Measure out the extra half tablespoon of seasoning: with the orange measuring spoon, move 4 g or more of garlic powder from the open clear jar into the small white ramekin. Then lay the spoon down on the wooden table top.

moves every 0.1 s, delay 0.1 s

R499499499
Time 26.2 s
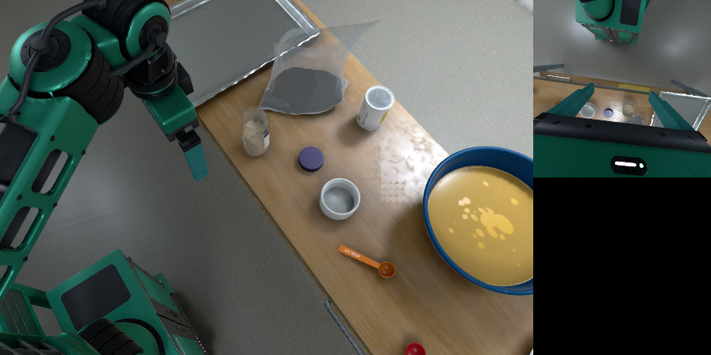C566 R459655333500600500442500582128e409603243

R503501501500497500500
R509504504500493500493
R517509506500488500500
R524513507500484500486
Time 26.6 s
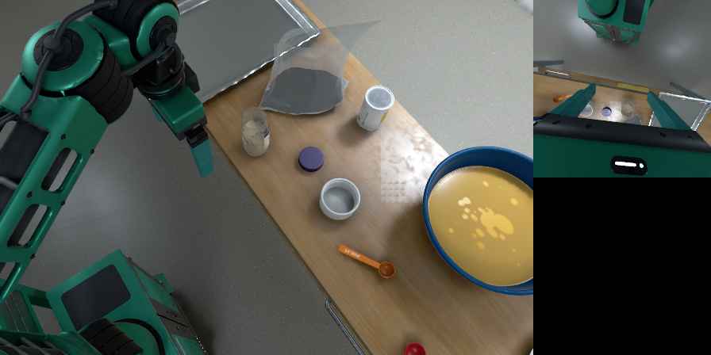C566 R462657335500600500437500577121e410603244

R532516507500479500500
R538519506500475500487
R540521502501474500500
R538520499501475499500
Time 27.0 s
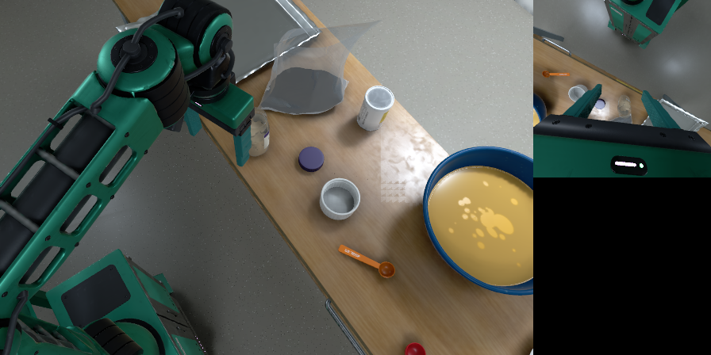C566 R477665338499600499415500552094e416603250

R537519497500476499487
R538521494498475500500
R536521491496475500488
R531519488494478499500
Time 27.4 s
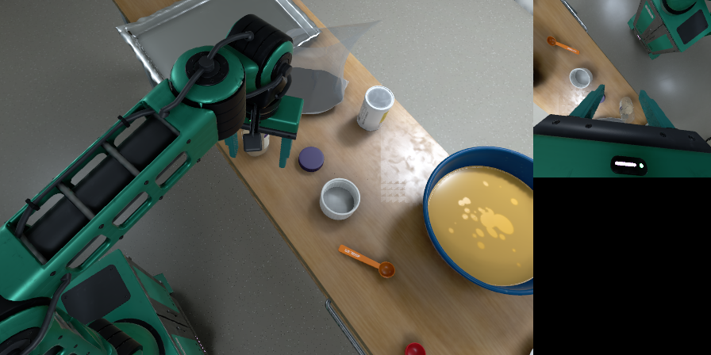C566 R494674336498600498401499517070e422604258

R526517487492480499488
R528518485490479498500e512511547
R531520481489477497493
R534523477488474496500
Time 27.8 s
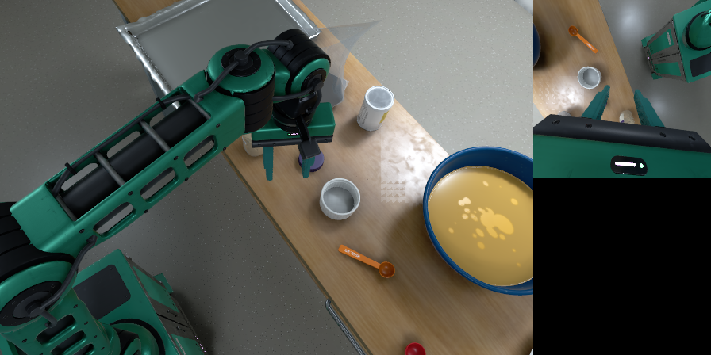C566 R507682331501599487401499485050e425606270

R533523477488475495500
R532522476489475494500
R531524477489474493500
R530525475490475492500
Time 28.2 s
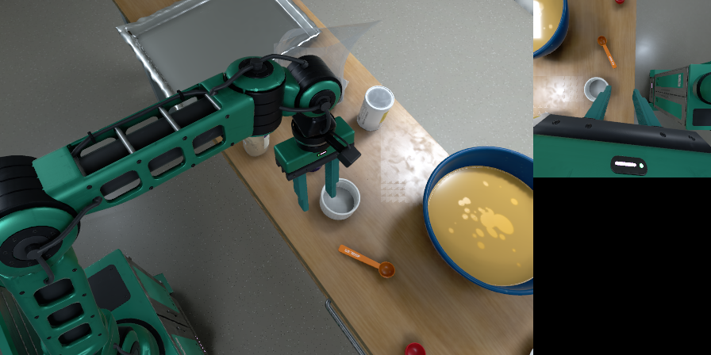C566 R522693321515595473414499449050e422610285

R528527476491475492500
R525528478492476491500e500506515
R523529480493476490500e501504510
R519530482494480490500e502506514
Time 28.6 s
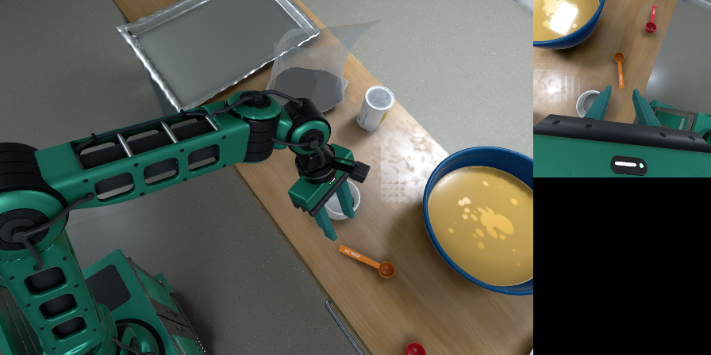C566 R535706312536588471438499421050e418612290

R514531486495486491500e504510522
R508528491497493493500e507512526
R503522494e510512526
R500514497e510511523
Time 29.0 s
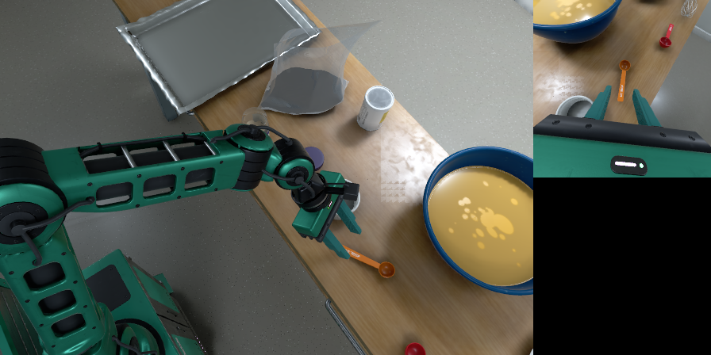C566 R541719307550582473453499412050e416613292

R498504499e509509518
Re508508516
hold
hold
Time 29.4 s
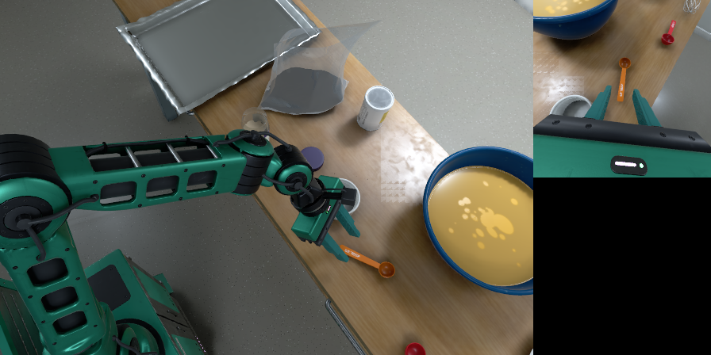C566 R541722306551582473453500412050e417613294

hold
hold
R498496499
R497496498
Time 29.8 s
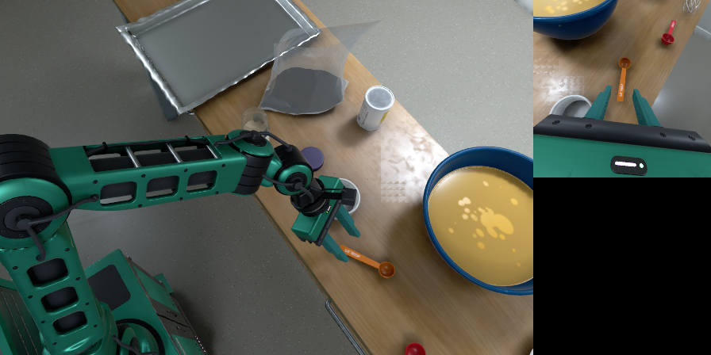C566 R541722306550582473453500412050e417613294

hold
hold
R501503500500499500500
R502509499500499500491
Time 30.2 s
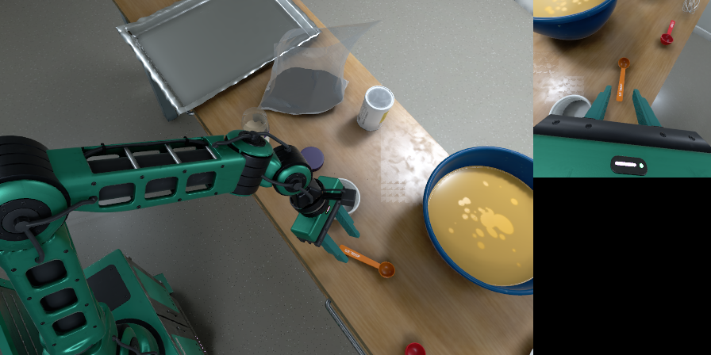C566 R540721306551582473453500412050e417613293

R502511498
R500511499501499499486
R499509500
R498507499500500500482
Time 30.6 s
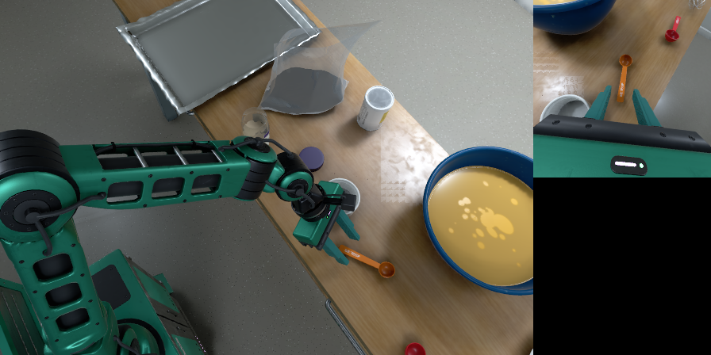C566 R542727306551582474454500411043e419614296

R498506500
R499504500
R499501500
hold
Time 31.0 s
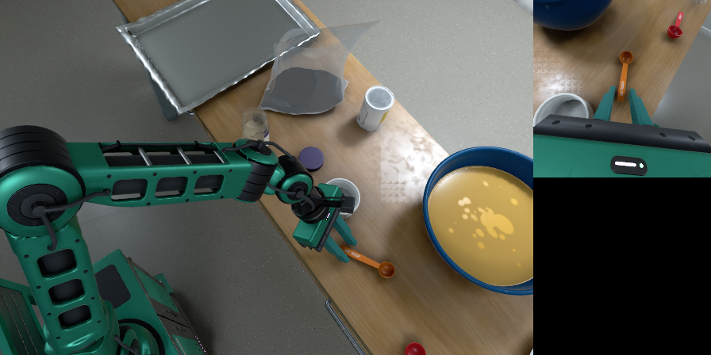C566 R542730306551582473454500411032e420616298

hold
R498498499500500499468
hold
hold
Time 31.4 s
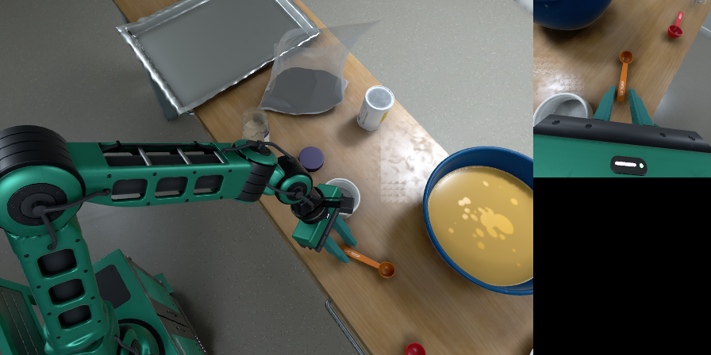C566 R541730306551582473454500411032e420616298

R499498500
hold
hold
hold
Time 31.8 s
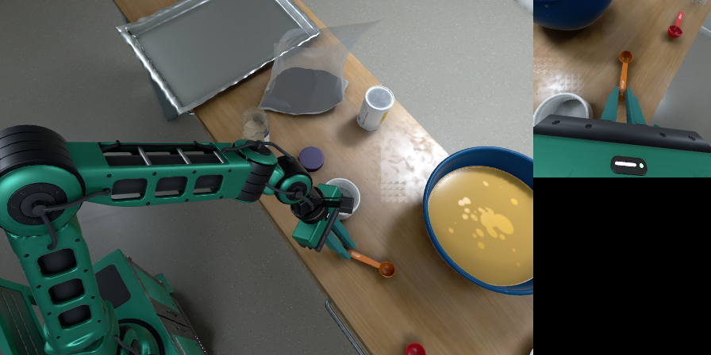C566 R542730306551582473454500411016e419616298

hold
R498489500
R497478502501500501500
R493466506503501505500
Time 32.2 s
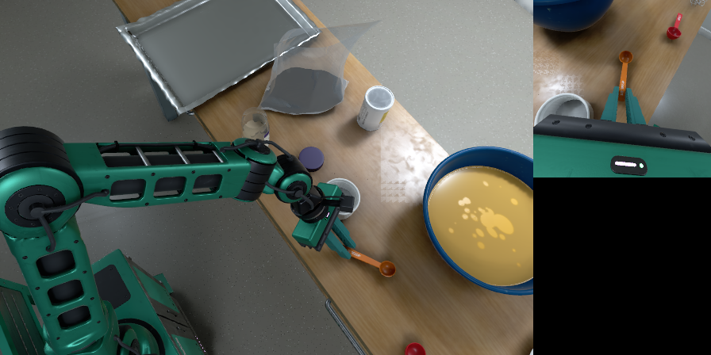C566 R541728306551582474454500411016e419615298

R490459510505502509500
R485454515507502512500
R482455520507502513500
R479455524508502514500
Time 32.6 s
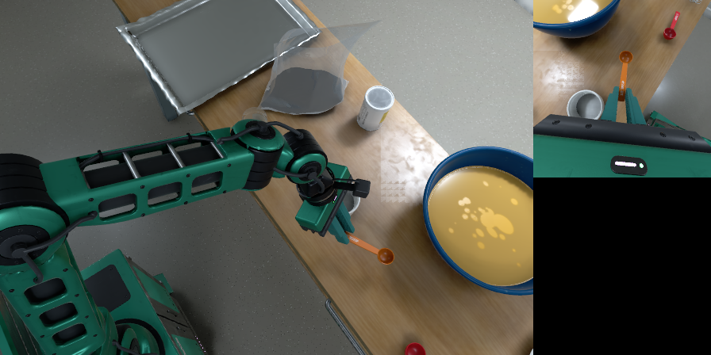C566 R537711312538590480452501412016e419610286

R477458526508502515500
R478465522508502513500
R480471520507502511500
R481475518506502511500
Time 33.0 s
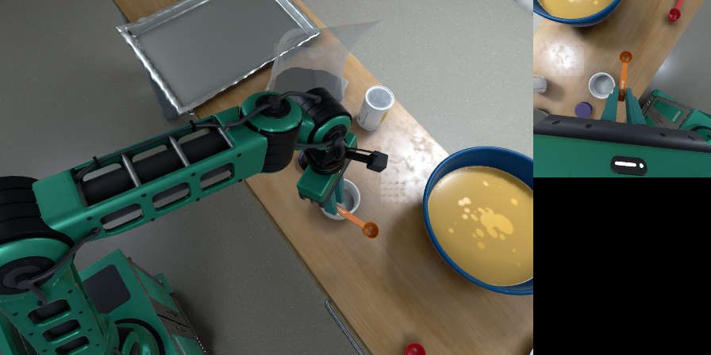C566 R529695322519598489449501414016e423608278

R484480516505501509500
R487485511505501507500
R488489510504501506500
R489490510504501506500
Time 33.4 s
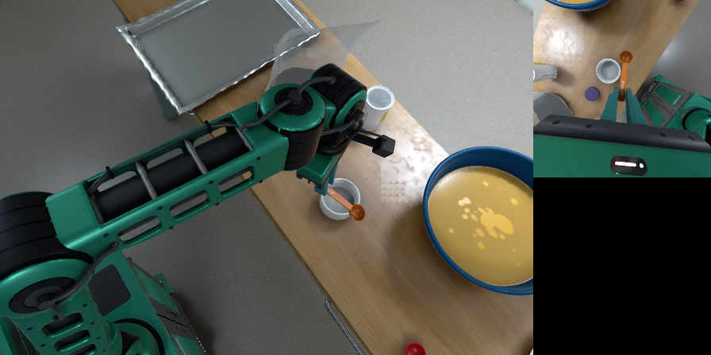C566 R523687329507600496447500415016e430607273

R490490510504501505500
R490490508504501505500
R489491510504501506500
R490491510504501506500
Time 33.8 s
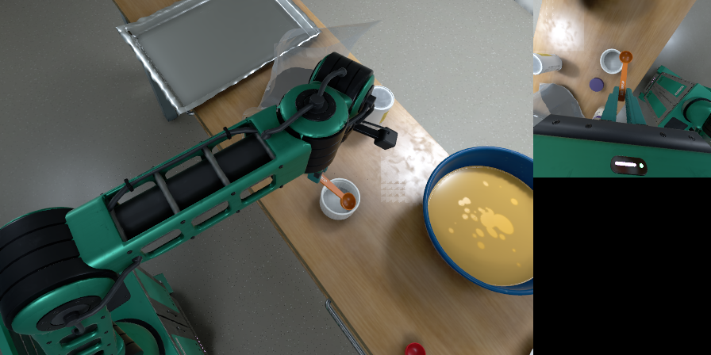C566 R519683334499600501446501416016e436608269

R490492510504501506500
R490491510504501506500
R490491510504501506500
R491491510504501506500
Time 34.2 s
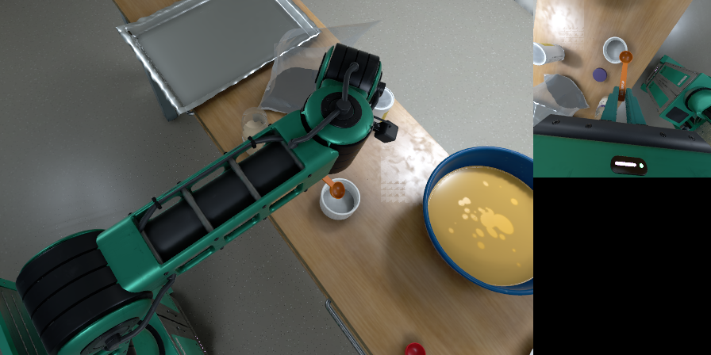C566 R515679338492599506445501416016e445609264

R491491510504501506500
R488489513505501508500
R483486519507502510500
R481484522509502512500
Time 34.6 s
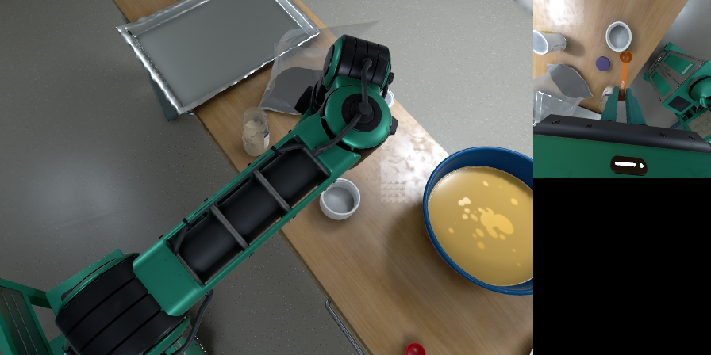C566 R511675344482598513443500418016e456612258

R478484524510502513500e555528494
R474484531512502516500e558533495
R468485538515503520500
R467488539516503521500
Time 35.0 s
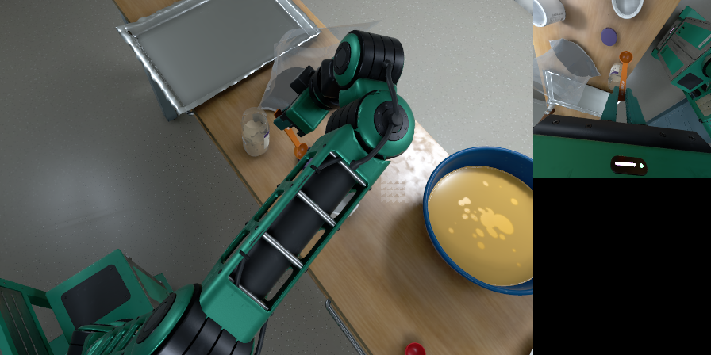C566 R501669357463589528440501420016e472620251

R468493536516503520500
R472498531514503517500
R477501525512502514500
R482503519508501509500
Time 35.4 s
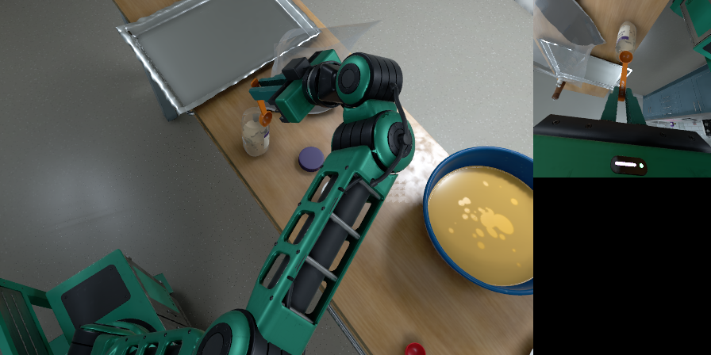C566 R490667371444568547436500423016e487630246

R487504513
R491502507
hold
hold
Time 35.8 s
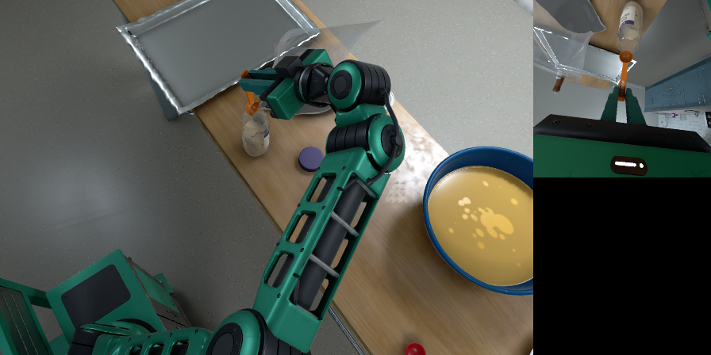C566 R485668376440563550436500423016e489632246

hold
hold
hold
R499500499
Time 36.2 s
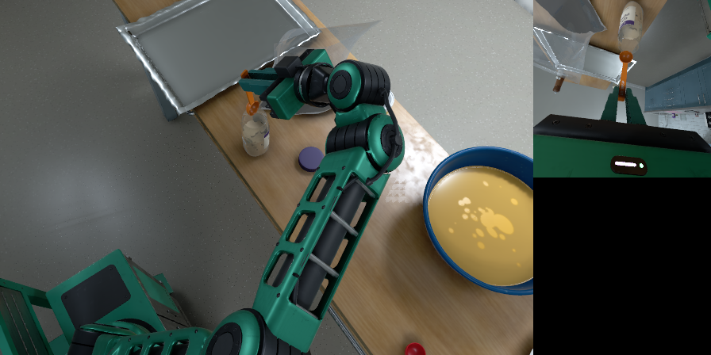C566 R485668376440563550436500423016e489632246

hold
hold
hold
R499507498500501501500
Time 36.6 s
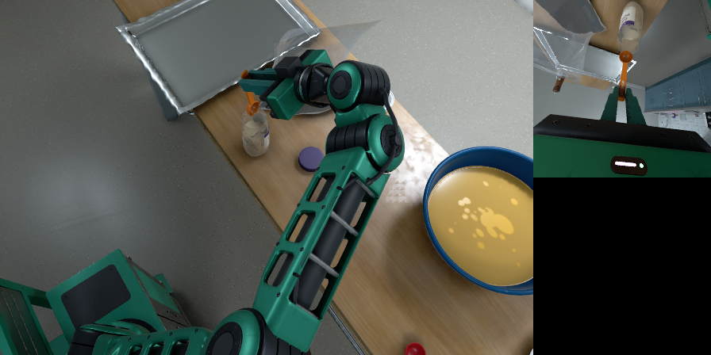C566 R485669376440563550436500423016e489632247

R498516497500501502500
R498523497501501502500
R499525498
R499526498502500502500
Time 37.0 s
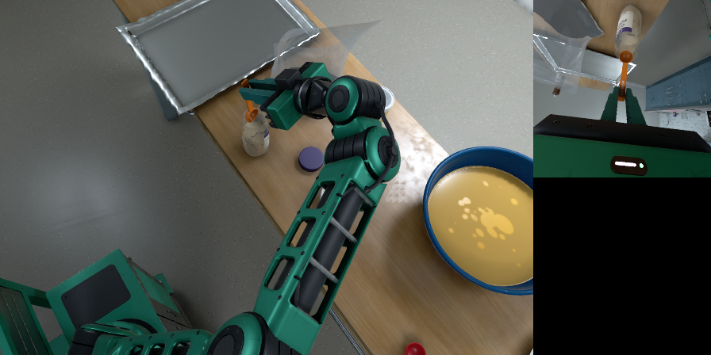C566 R485677376439561551435499424016e489632245

R499525498503500503500
R500523498
R499518498501500501500
R499514498
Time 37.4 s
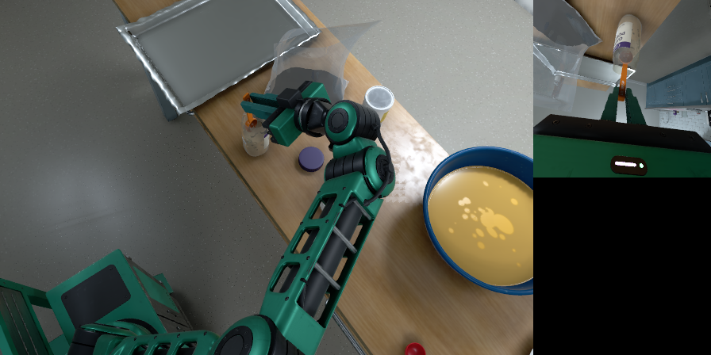C566 R485687375437557553435499424016e491633244

R500513499
R500512499499500499500
R499511499498500498500
R498509499496500495500
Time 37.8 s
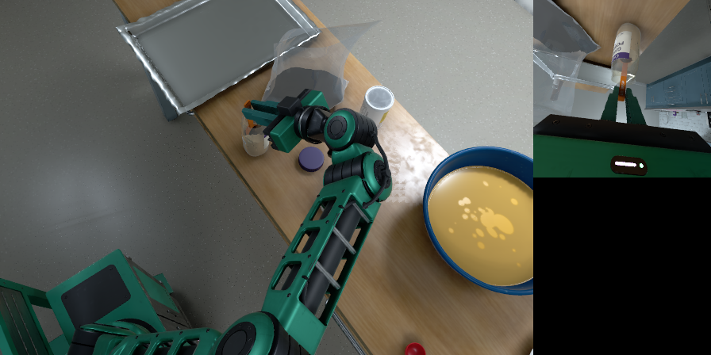C566 R486694375437558552435499424016e491634245

R498508500494500492500
R498505500492500489500
R498503500490500487500
R497498500489500486500
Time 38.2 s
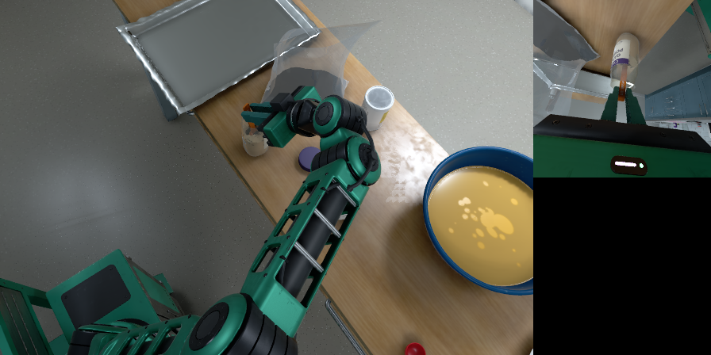C566 R485697376445570546435499424016e485628250

R496494501489501487500
R494489503490501488500
R493487504491500489500
R492487505492500489500
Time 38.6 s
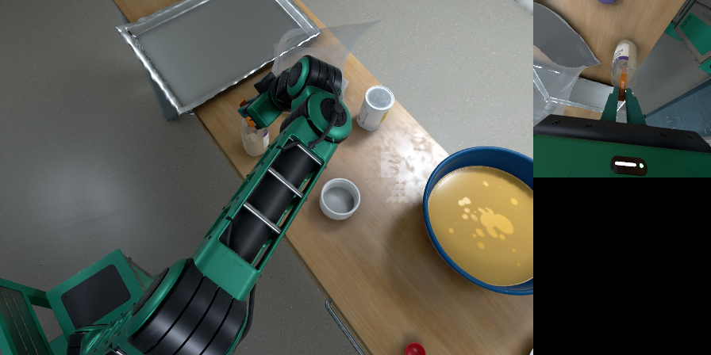C566 R483695377459585534435499424016e471619258

R491488505492500490500
R490489506492500489500
R489491507491500489500
R489493507491500489500
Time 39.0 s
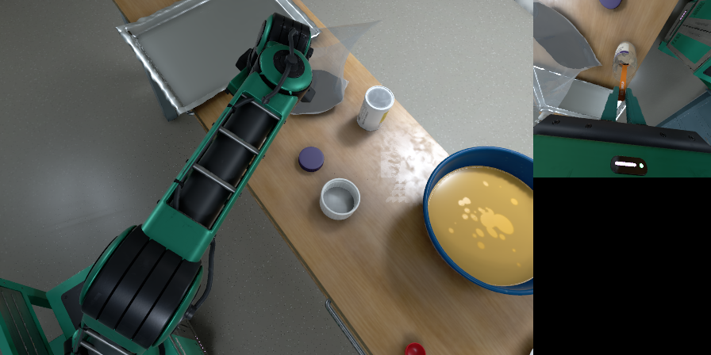C566 R480690380473594523435500424016e458614267

R492496506491500489500
R491497505492500490500
R492499504493500491500
R494501503493500491500
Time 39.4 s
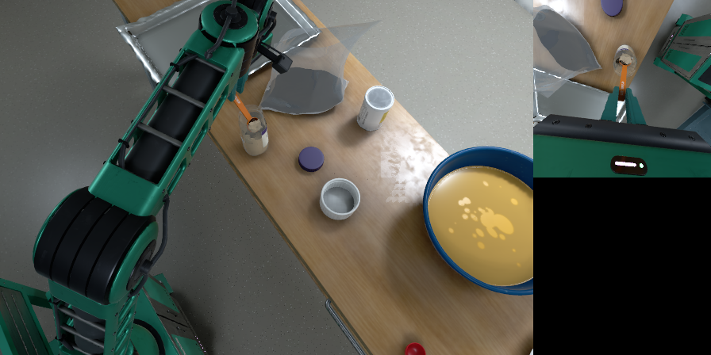C566 R477689383487599511435500424016e445612277

R494501503494500491500
R494501504494499492500
R494501504493499492500
R494502503492500491500
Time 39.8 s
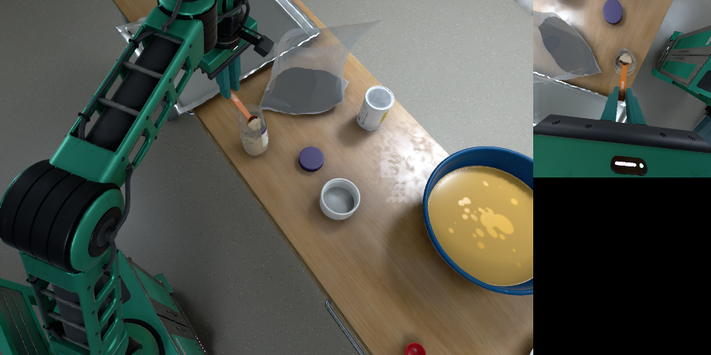C566 R475689384499600501435500424016e434612286

R494501503493500491500
R494500504493500491500
R494499504492500490500
R493497503491500489500
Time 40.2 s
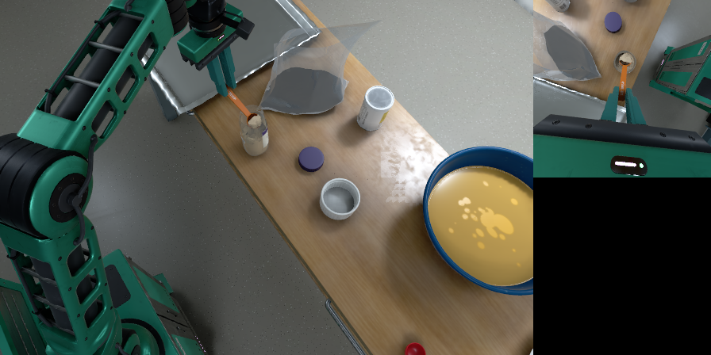C566 R473690386511599491435501424016e421615296

R494495503491500489500
R495494502493499491500
R497494500495500494500
R498495499497500497500
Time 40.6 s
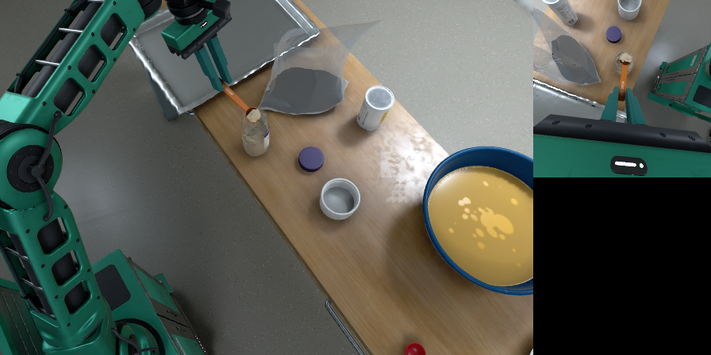C566 R471687387525595481435501424016e407621307

hold
R499499499
hold
hold
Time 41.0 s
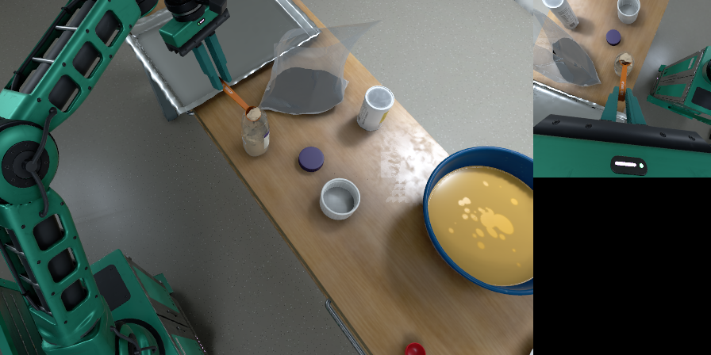C566 R471687387526594479435501424016e404622309

hold
R499498498
R503496496500500499500
R507492493499500499500
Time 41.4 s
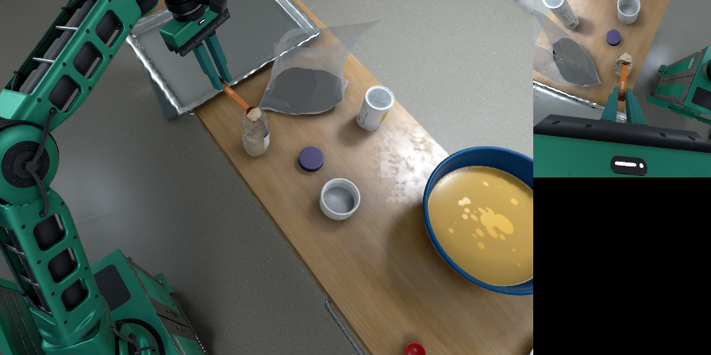C566 R471687387526594479435501424016e404622309

R512490488499500498500
R517490484498500498500
R523492479498500497500
R529497476498500497500
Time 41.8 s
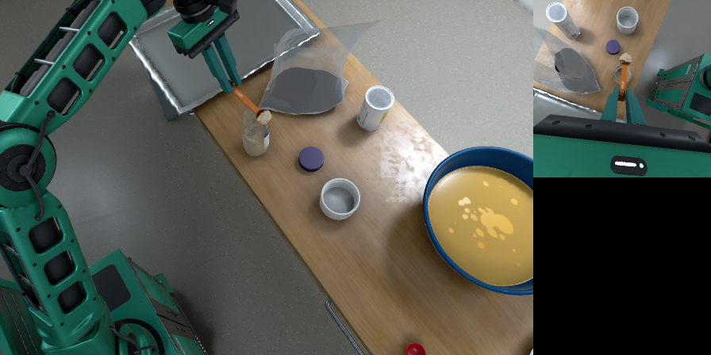C566 R478683382528593477435501424016e404622308

R530501474498500497500
R530506474497500497500
R530510474497500496500
R530514475498500496500
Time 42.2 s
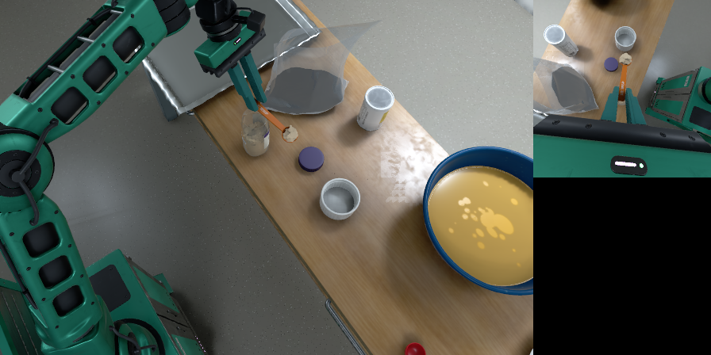C566 R492685371532591473435500424016e404621307

R528516476499500498500
R527517477500500500500e526501504
R527517476503500503500
R526516477505500505500
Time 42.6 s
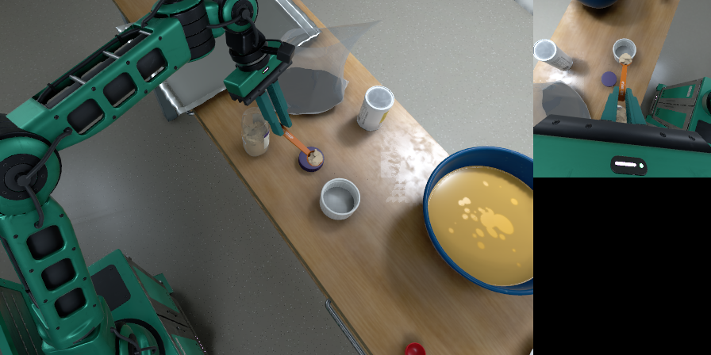C566 R505693361532591473435500424016e407620306

R524517479506500506500
R521518482506500505500
R517516484505500504500
R512514488504499504500
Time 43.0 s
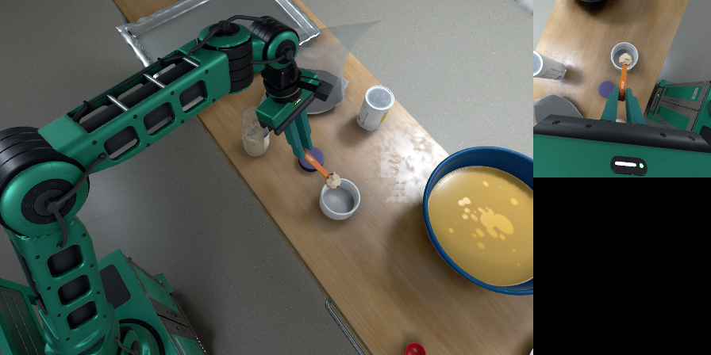C566 R516701353524595480435501424016e420615298

R509510491503499503500
R505506494502500502500
R501502497
hold
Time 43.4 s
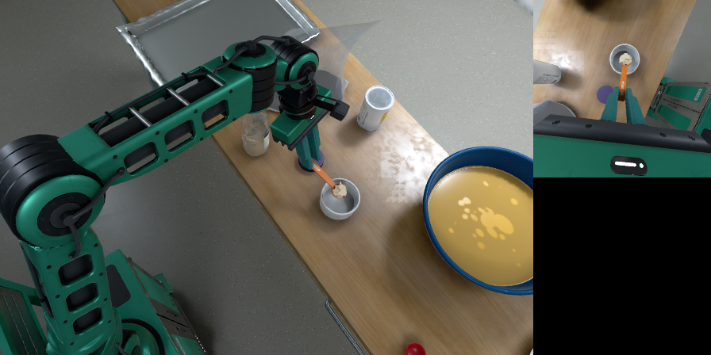C566 R520706350520596483435500424016e426614295

hold
hold
hold
hold
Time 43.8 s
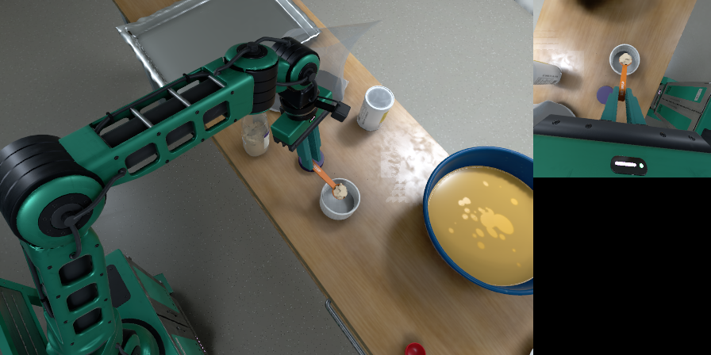C566 R520706350520596483435501424016e426614294

R500498499502501502500
R502496499504502505500
R503493499507504508500
R503492500509505510500
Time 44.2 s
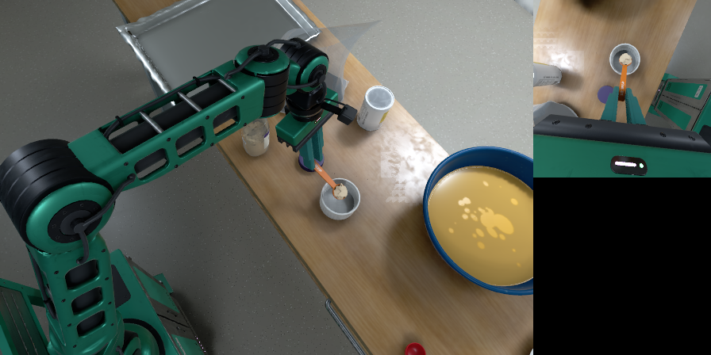C566 R521705350515598487433500425016e429614293

R505492499510506510500e545506489
R505493498511506510500e546508489
R504493498511506510500
R505493497511506510500
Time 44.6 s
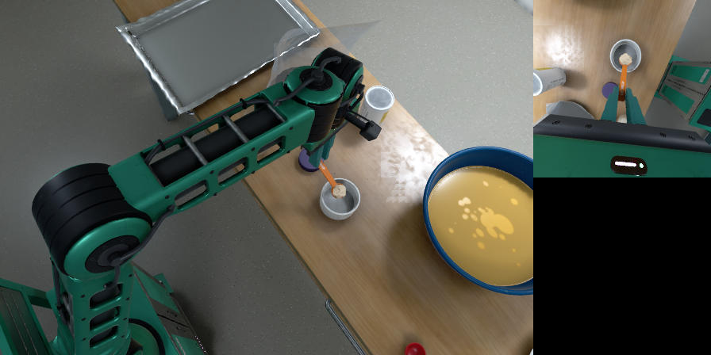C566 R524702350501600500427500431016e442613285

R506493496511506510500e552514483
R507494495512506510500e552517484
R507494495514507511500e553519481
R508494493516508512500e555521476
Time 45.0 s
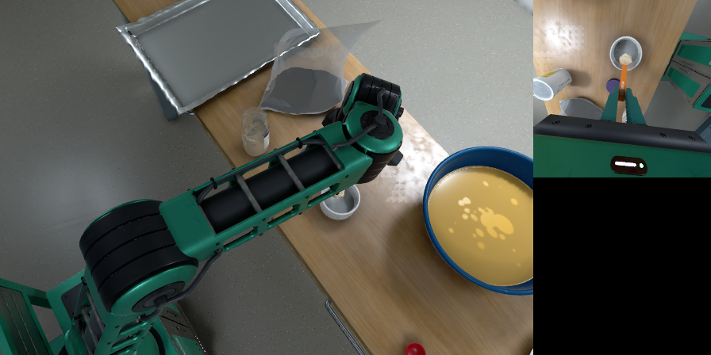C566 R527700349488598517421501438016e456615275

R509494490517508513500
R510493489518508513500
R510493487519509512500
R510494485520509512500
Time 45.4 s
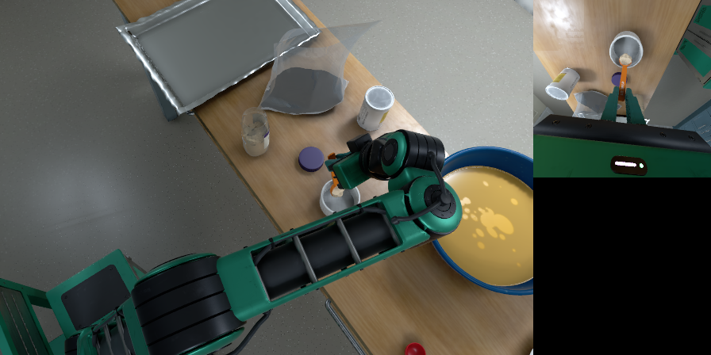C566 R532697345475587542414500449016e470619261

R509496485520508511500
R509497484520509510500
R506499484521508509500e526519467
R506500483521507509500e529523460
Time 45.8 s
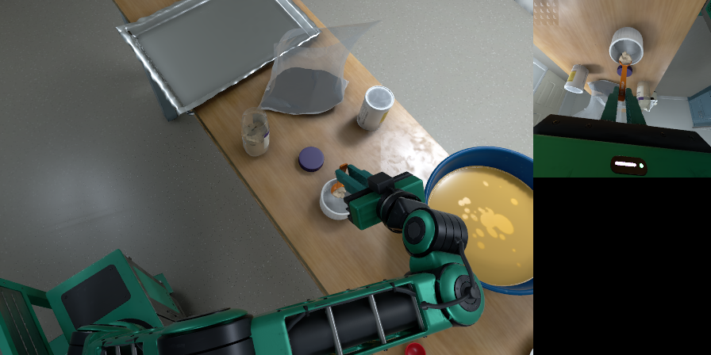C566 R536696339470566569408500461016e477623247

R506502483521505509500e535531456
R506503482522502508500e540541453
R505504482521501508500e542548454
R504504485519500507500e540551460
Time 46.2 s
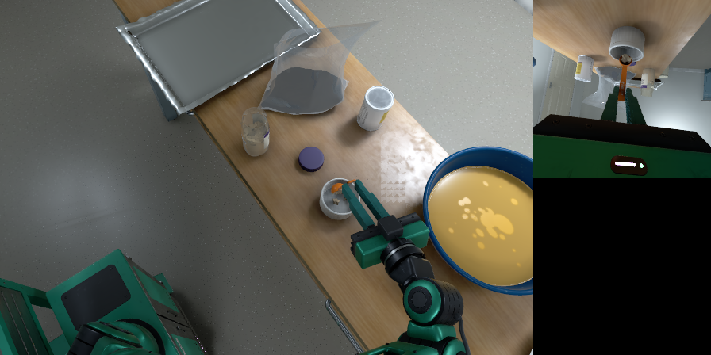C566 R539697331468538587406499466016e486631227

R503503488515500505500e534547469
R502503491511500504500e527539479
R499501495507500502500e520528490
hold
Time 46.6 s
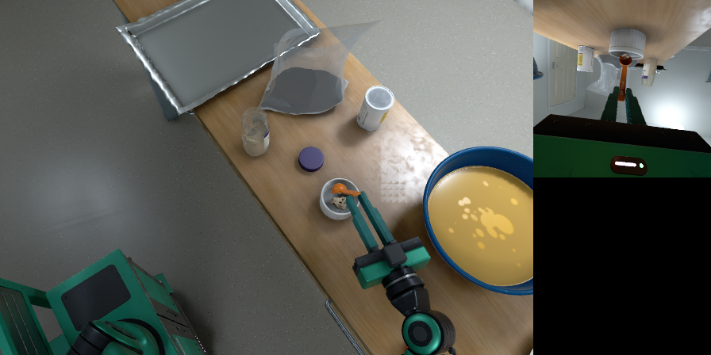C566 R540699327466517593406499466016e496646212

R499499499
hold
hold
hold
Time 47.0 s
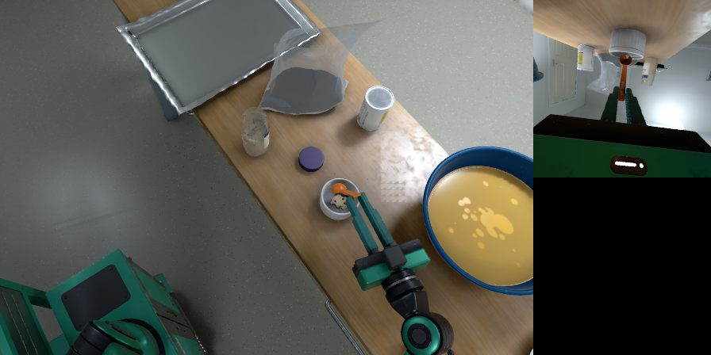C566 R540699327466515593406499466016e497648210

hold
hold
R499499500
hold
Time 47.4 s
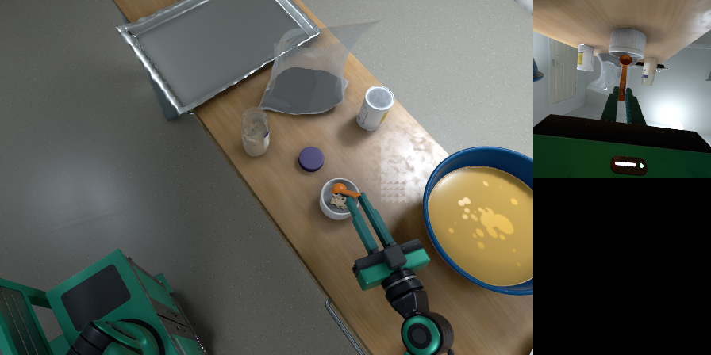C566 R540699327466516593406499466016e497648210

hold
hold
hold
hold
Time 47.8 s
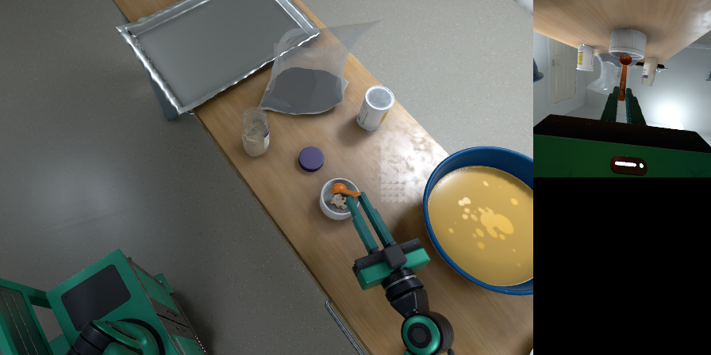C566 R540699327466516593406499466016e497648211

R498492501496500499500
R497486502491500497500
R497481501485500494500
R499481498481500493500
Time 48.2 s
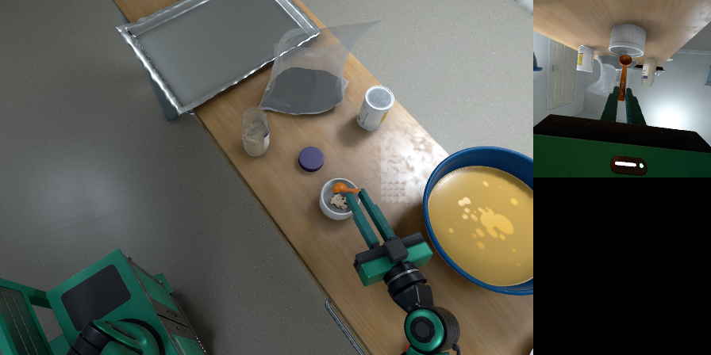C566 R540696328467525591406499466016e494643213

R499482497477500491500
R500485495474500490500
R500489494473500490500
R500494493473500490500
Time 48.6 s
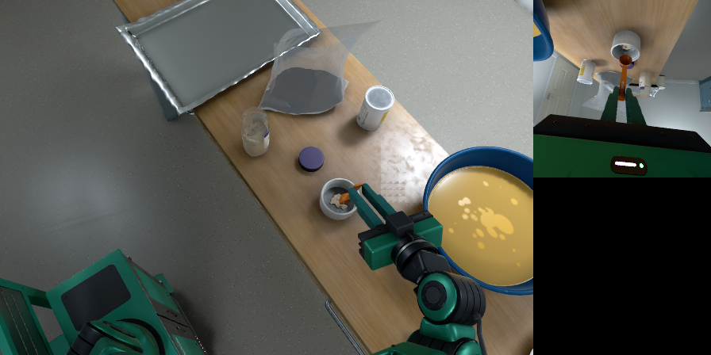C566 R540689326472559576406500466016e481628223

R500498493472500490500
R501502493472500490500
R501505492474500490500
R500507492475500490500e482489545
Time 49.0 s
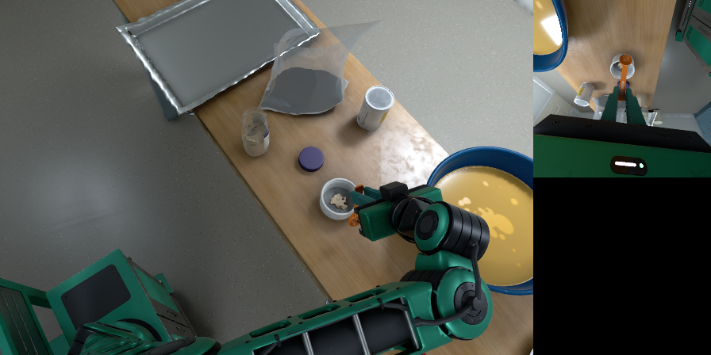C566 R541689324482587546406499466016e470618239

R500508492479500492500e484493540
R500508492483500493500e489497538
R500508493484500494500e491499539
R501508493485500494500e494501540
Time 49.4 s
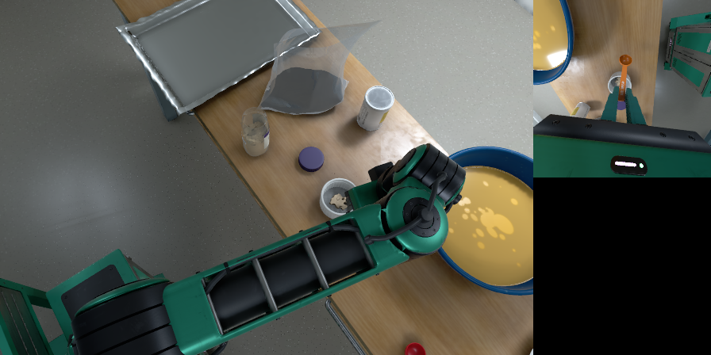C566 R542693321492598520406499466016e459613253

R501510493486500494500e496504541
R500511493486500494500e498506542
R501511493486500494500
R501511492485499494500
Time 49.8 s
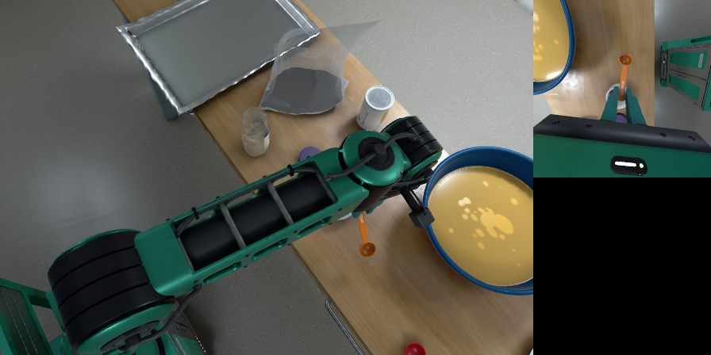C566 R542697318500600500406500467016e451611265

R501514491484499494500
R502518490483500494500e506519554
R503519489481500493500e509523556
R503524485478500492500
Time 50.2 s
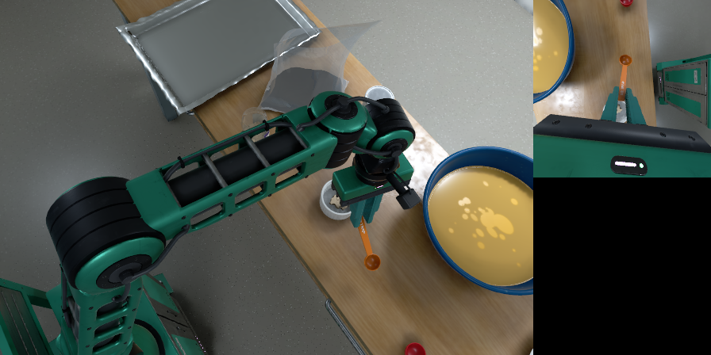C566 R544703314508597478406500467016e447613281

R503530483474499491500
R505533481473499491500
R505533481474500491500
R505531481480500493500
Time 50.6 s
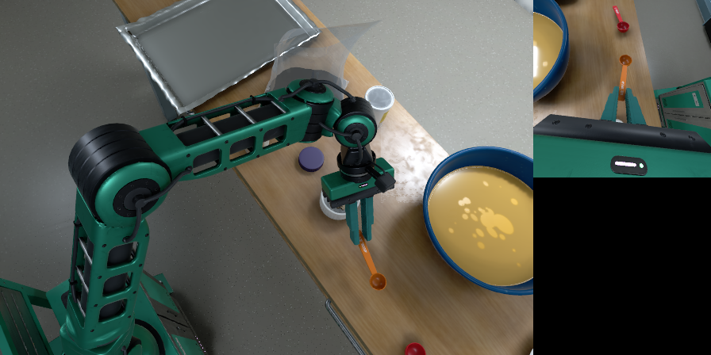C566 R546716307519582447406500467016e444623304

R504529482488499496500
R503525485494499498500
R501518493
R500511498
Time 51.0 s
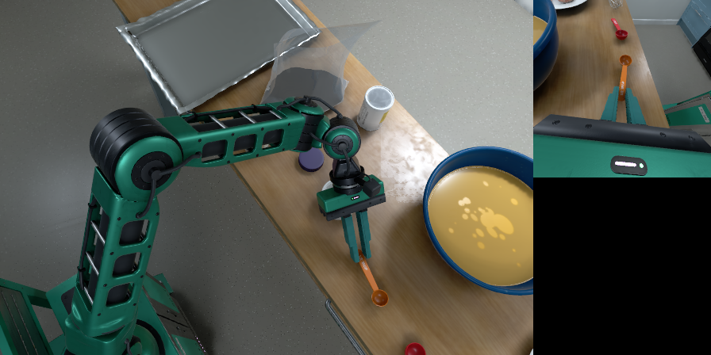C566 R548727301524572434406500466016e445632316

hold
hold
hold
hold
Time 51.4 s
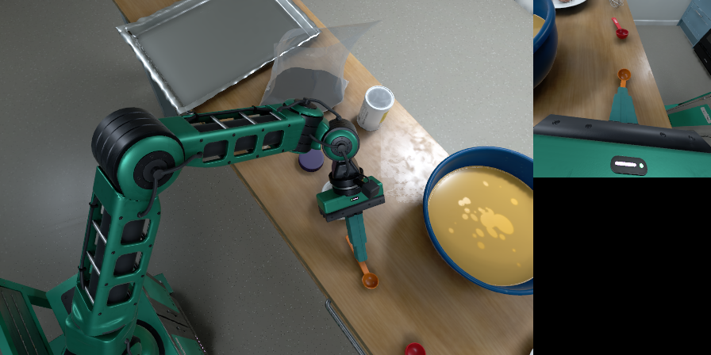C566 R548728301524571434406501466000e445633317

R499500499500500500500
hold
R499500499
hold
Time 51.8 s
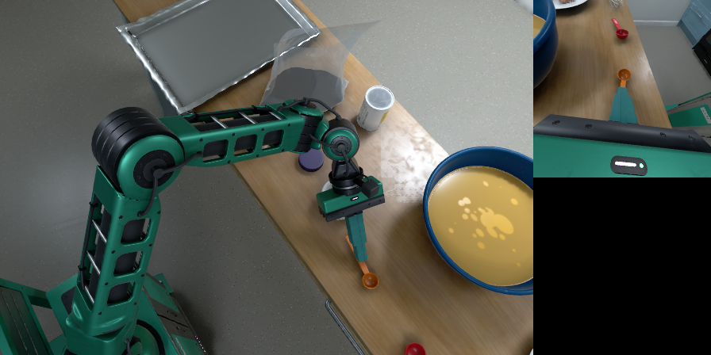C566 R548728301524571434406501466000e445633317

hold
R498499500501499501520
R498499500501499501534
hold
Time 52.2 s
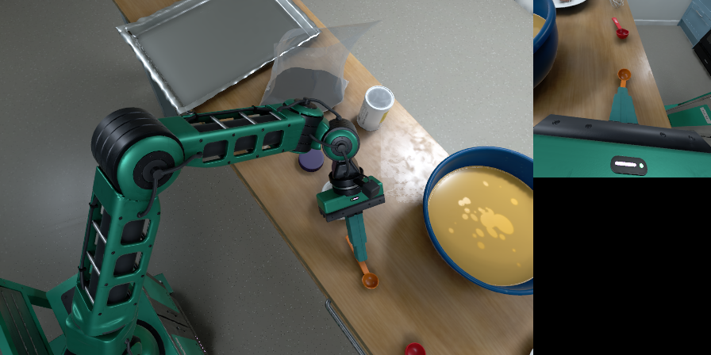C566 R548728302524572435406500465000e445633317

R498499499
hold
hold
R499501500
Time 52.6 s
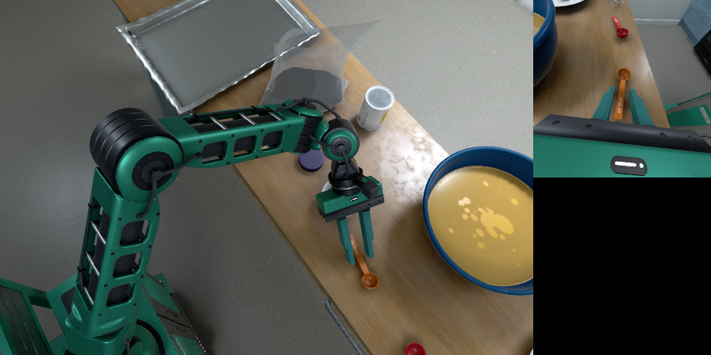C566 R548728302524572435406500465034e445632316

R499504500
R499504499
R499503499
hold
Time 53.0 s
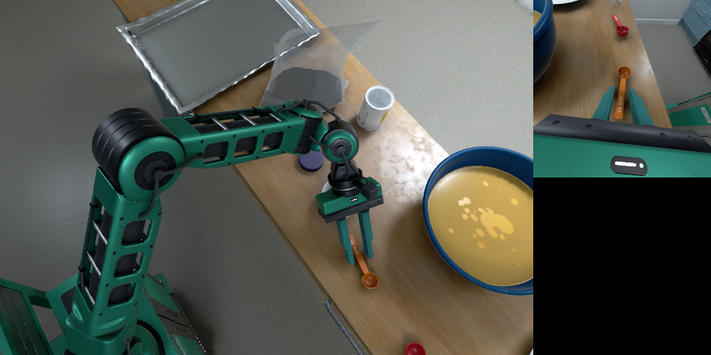C566 R548730302524572435406500465034e446633316

hold
R499498499500500500466
hold
R499499500
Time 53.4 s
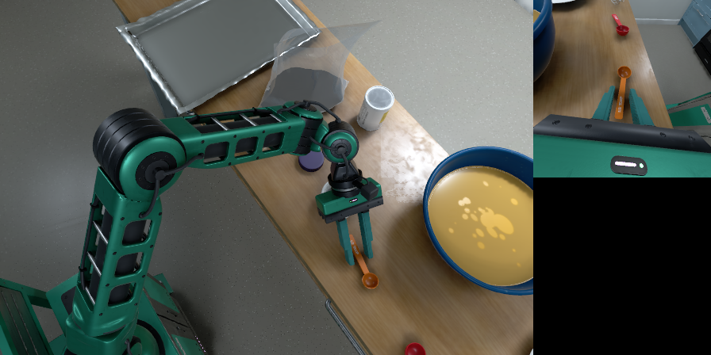C566 R548730302524572435406500465034e446633316

hold
hold
hold
hold
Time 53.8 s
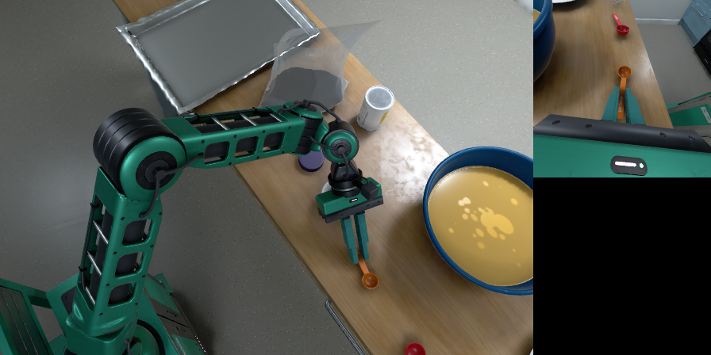C566 R548730302524572435406500465014e446633317

hold
R499492498
R500485497
R501480493
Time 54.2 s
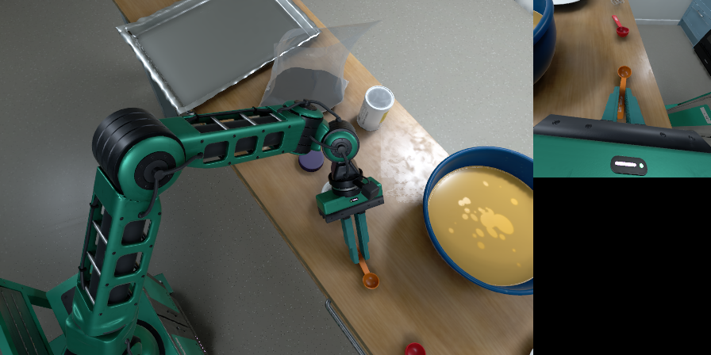C566 R548728301524572435406500465014e446633316

R502480488
R504491484
R505505483
R504512487
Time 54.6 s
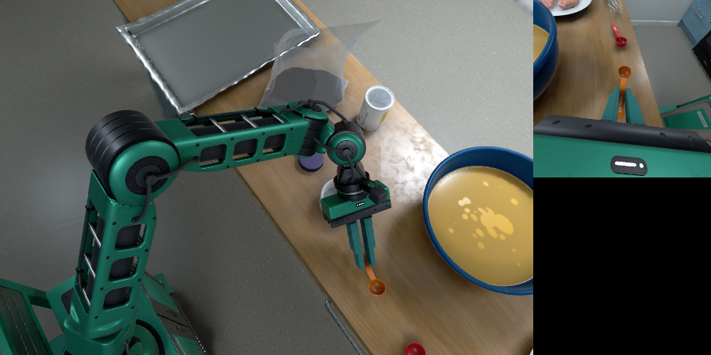C566 R550724296524572435406500465014e445630314

R502514493
R500512497
R499508498
hold
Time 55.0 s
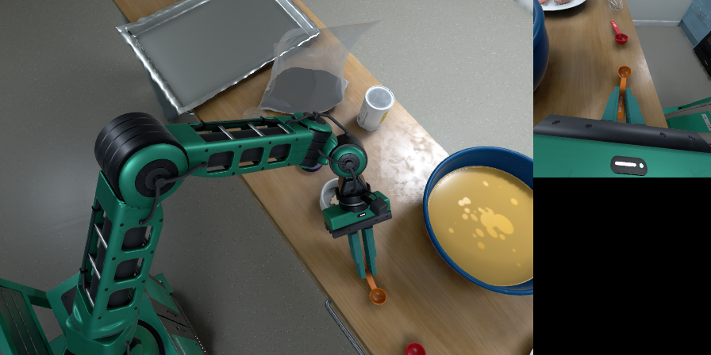C566 R551729293524572435406500465014e447631313

hold
hold
R499499500501500500522
hold
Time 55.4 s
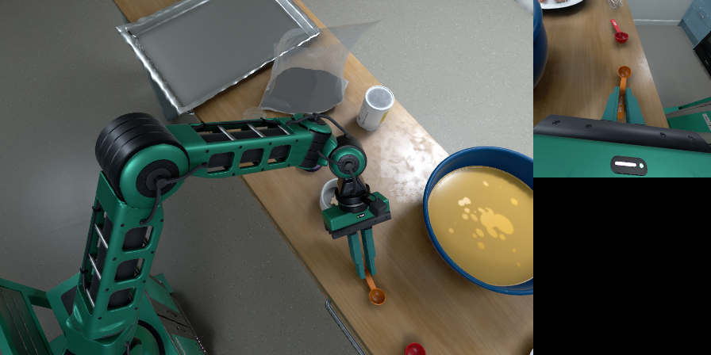C566 R551730293524572435406500465014e448631313

hold
hold
hold
hold
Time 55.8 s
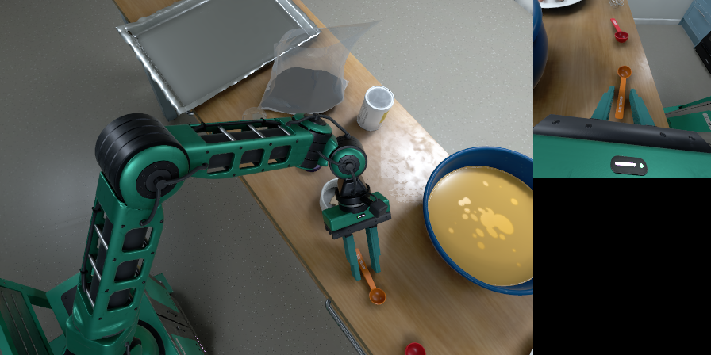C566 R551730294524572435406500465036e448631313

R498494500500500500504
R498486501
R498473503500500500510
R497459505
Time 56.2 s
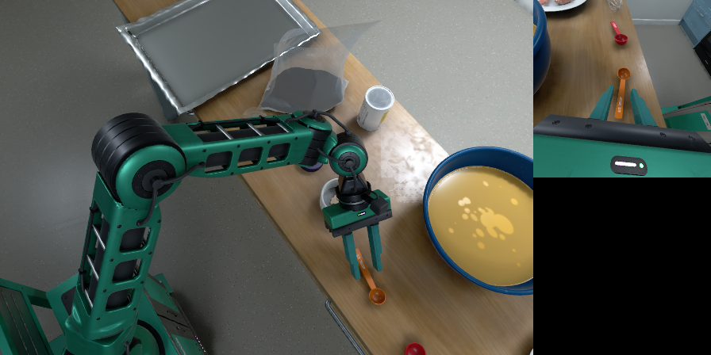C566 R550726294524572435406500465050e447630313

R496451506500500499515
R496449506
R497453505499500500515
R497463504
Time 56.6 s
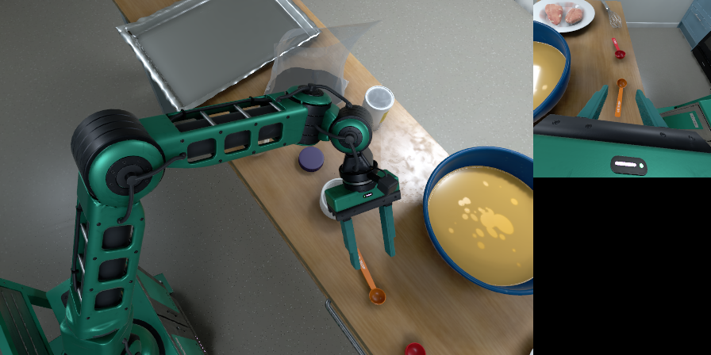C566 R549706297524573436406501465077e440628313

R497477503
R498488501
hold
hold
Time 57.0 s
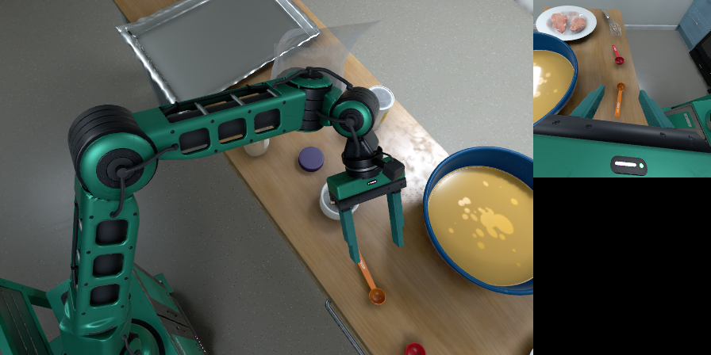C566 R549697298524572435406500465080e437629315

hold
hold
hold
hold
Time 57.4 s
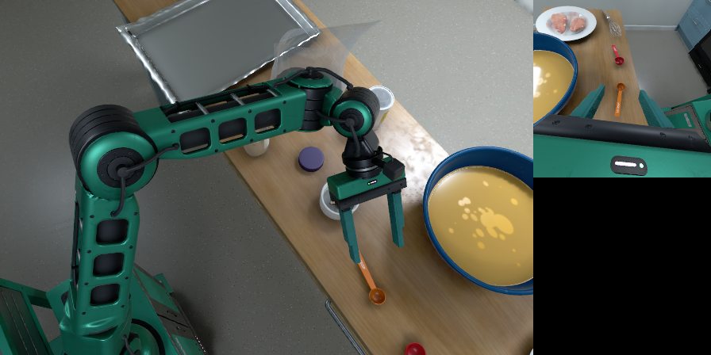C566 R549698298524572435406500465080e437630316

hold
hold
hold
hold
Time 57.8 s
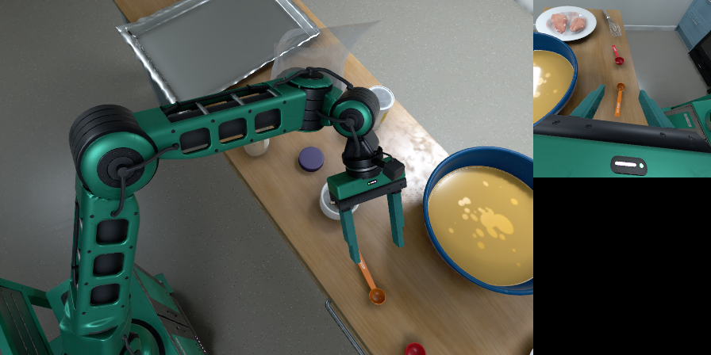C566 R549698298524572435406500465080e437630316

hold
hold
hold
hold
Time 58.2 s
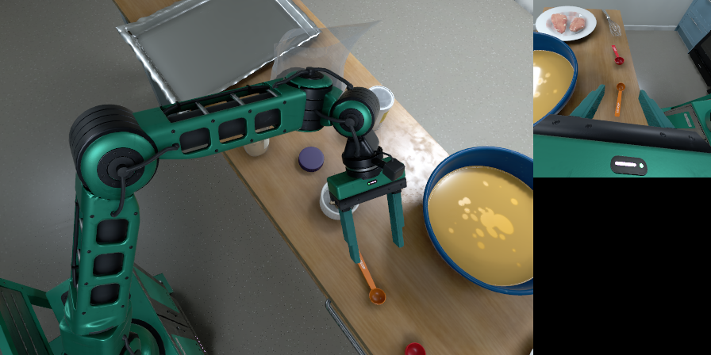C566 R549698298524572435406500465080e437630316

hold
hold
hold
hold
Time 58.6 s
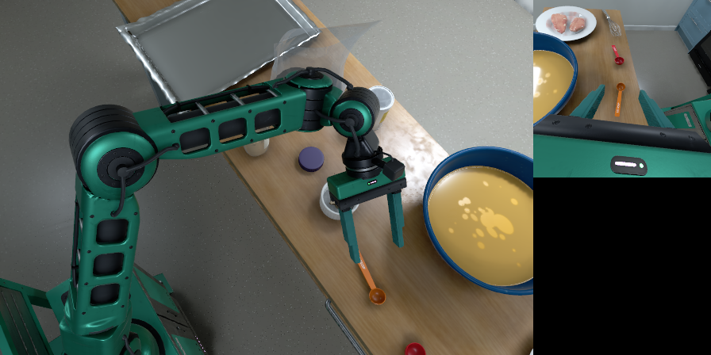C566 R549698298524572435406500465080e437630316

done
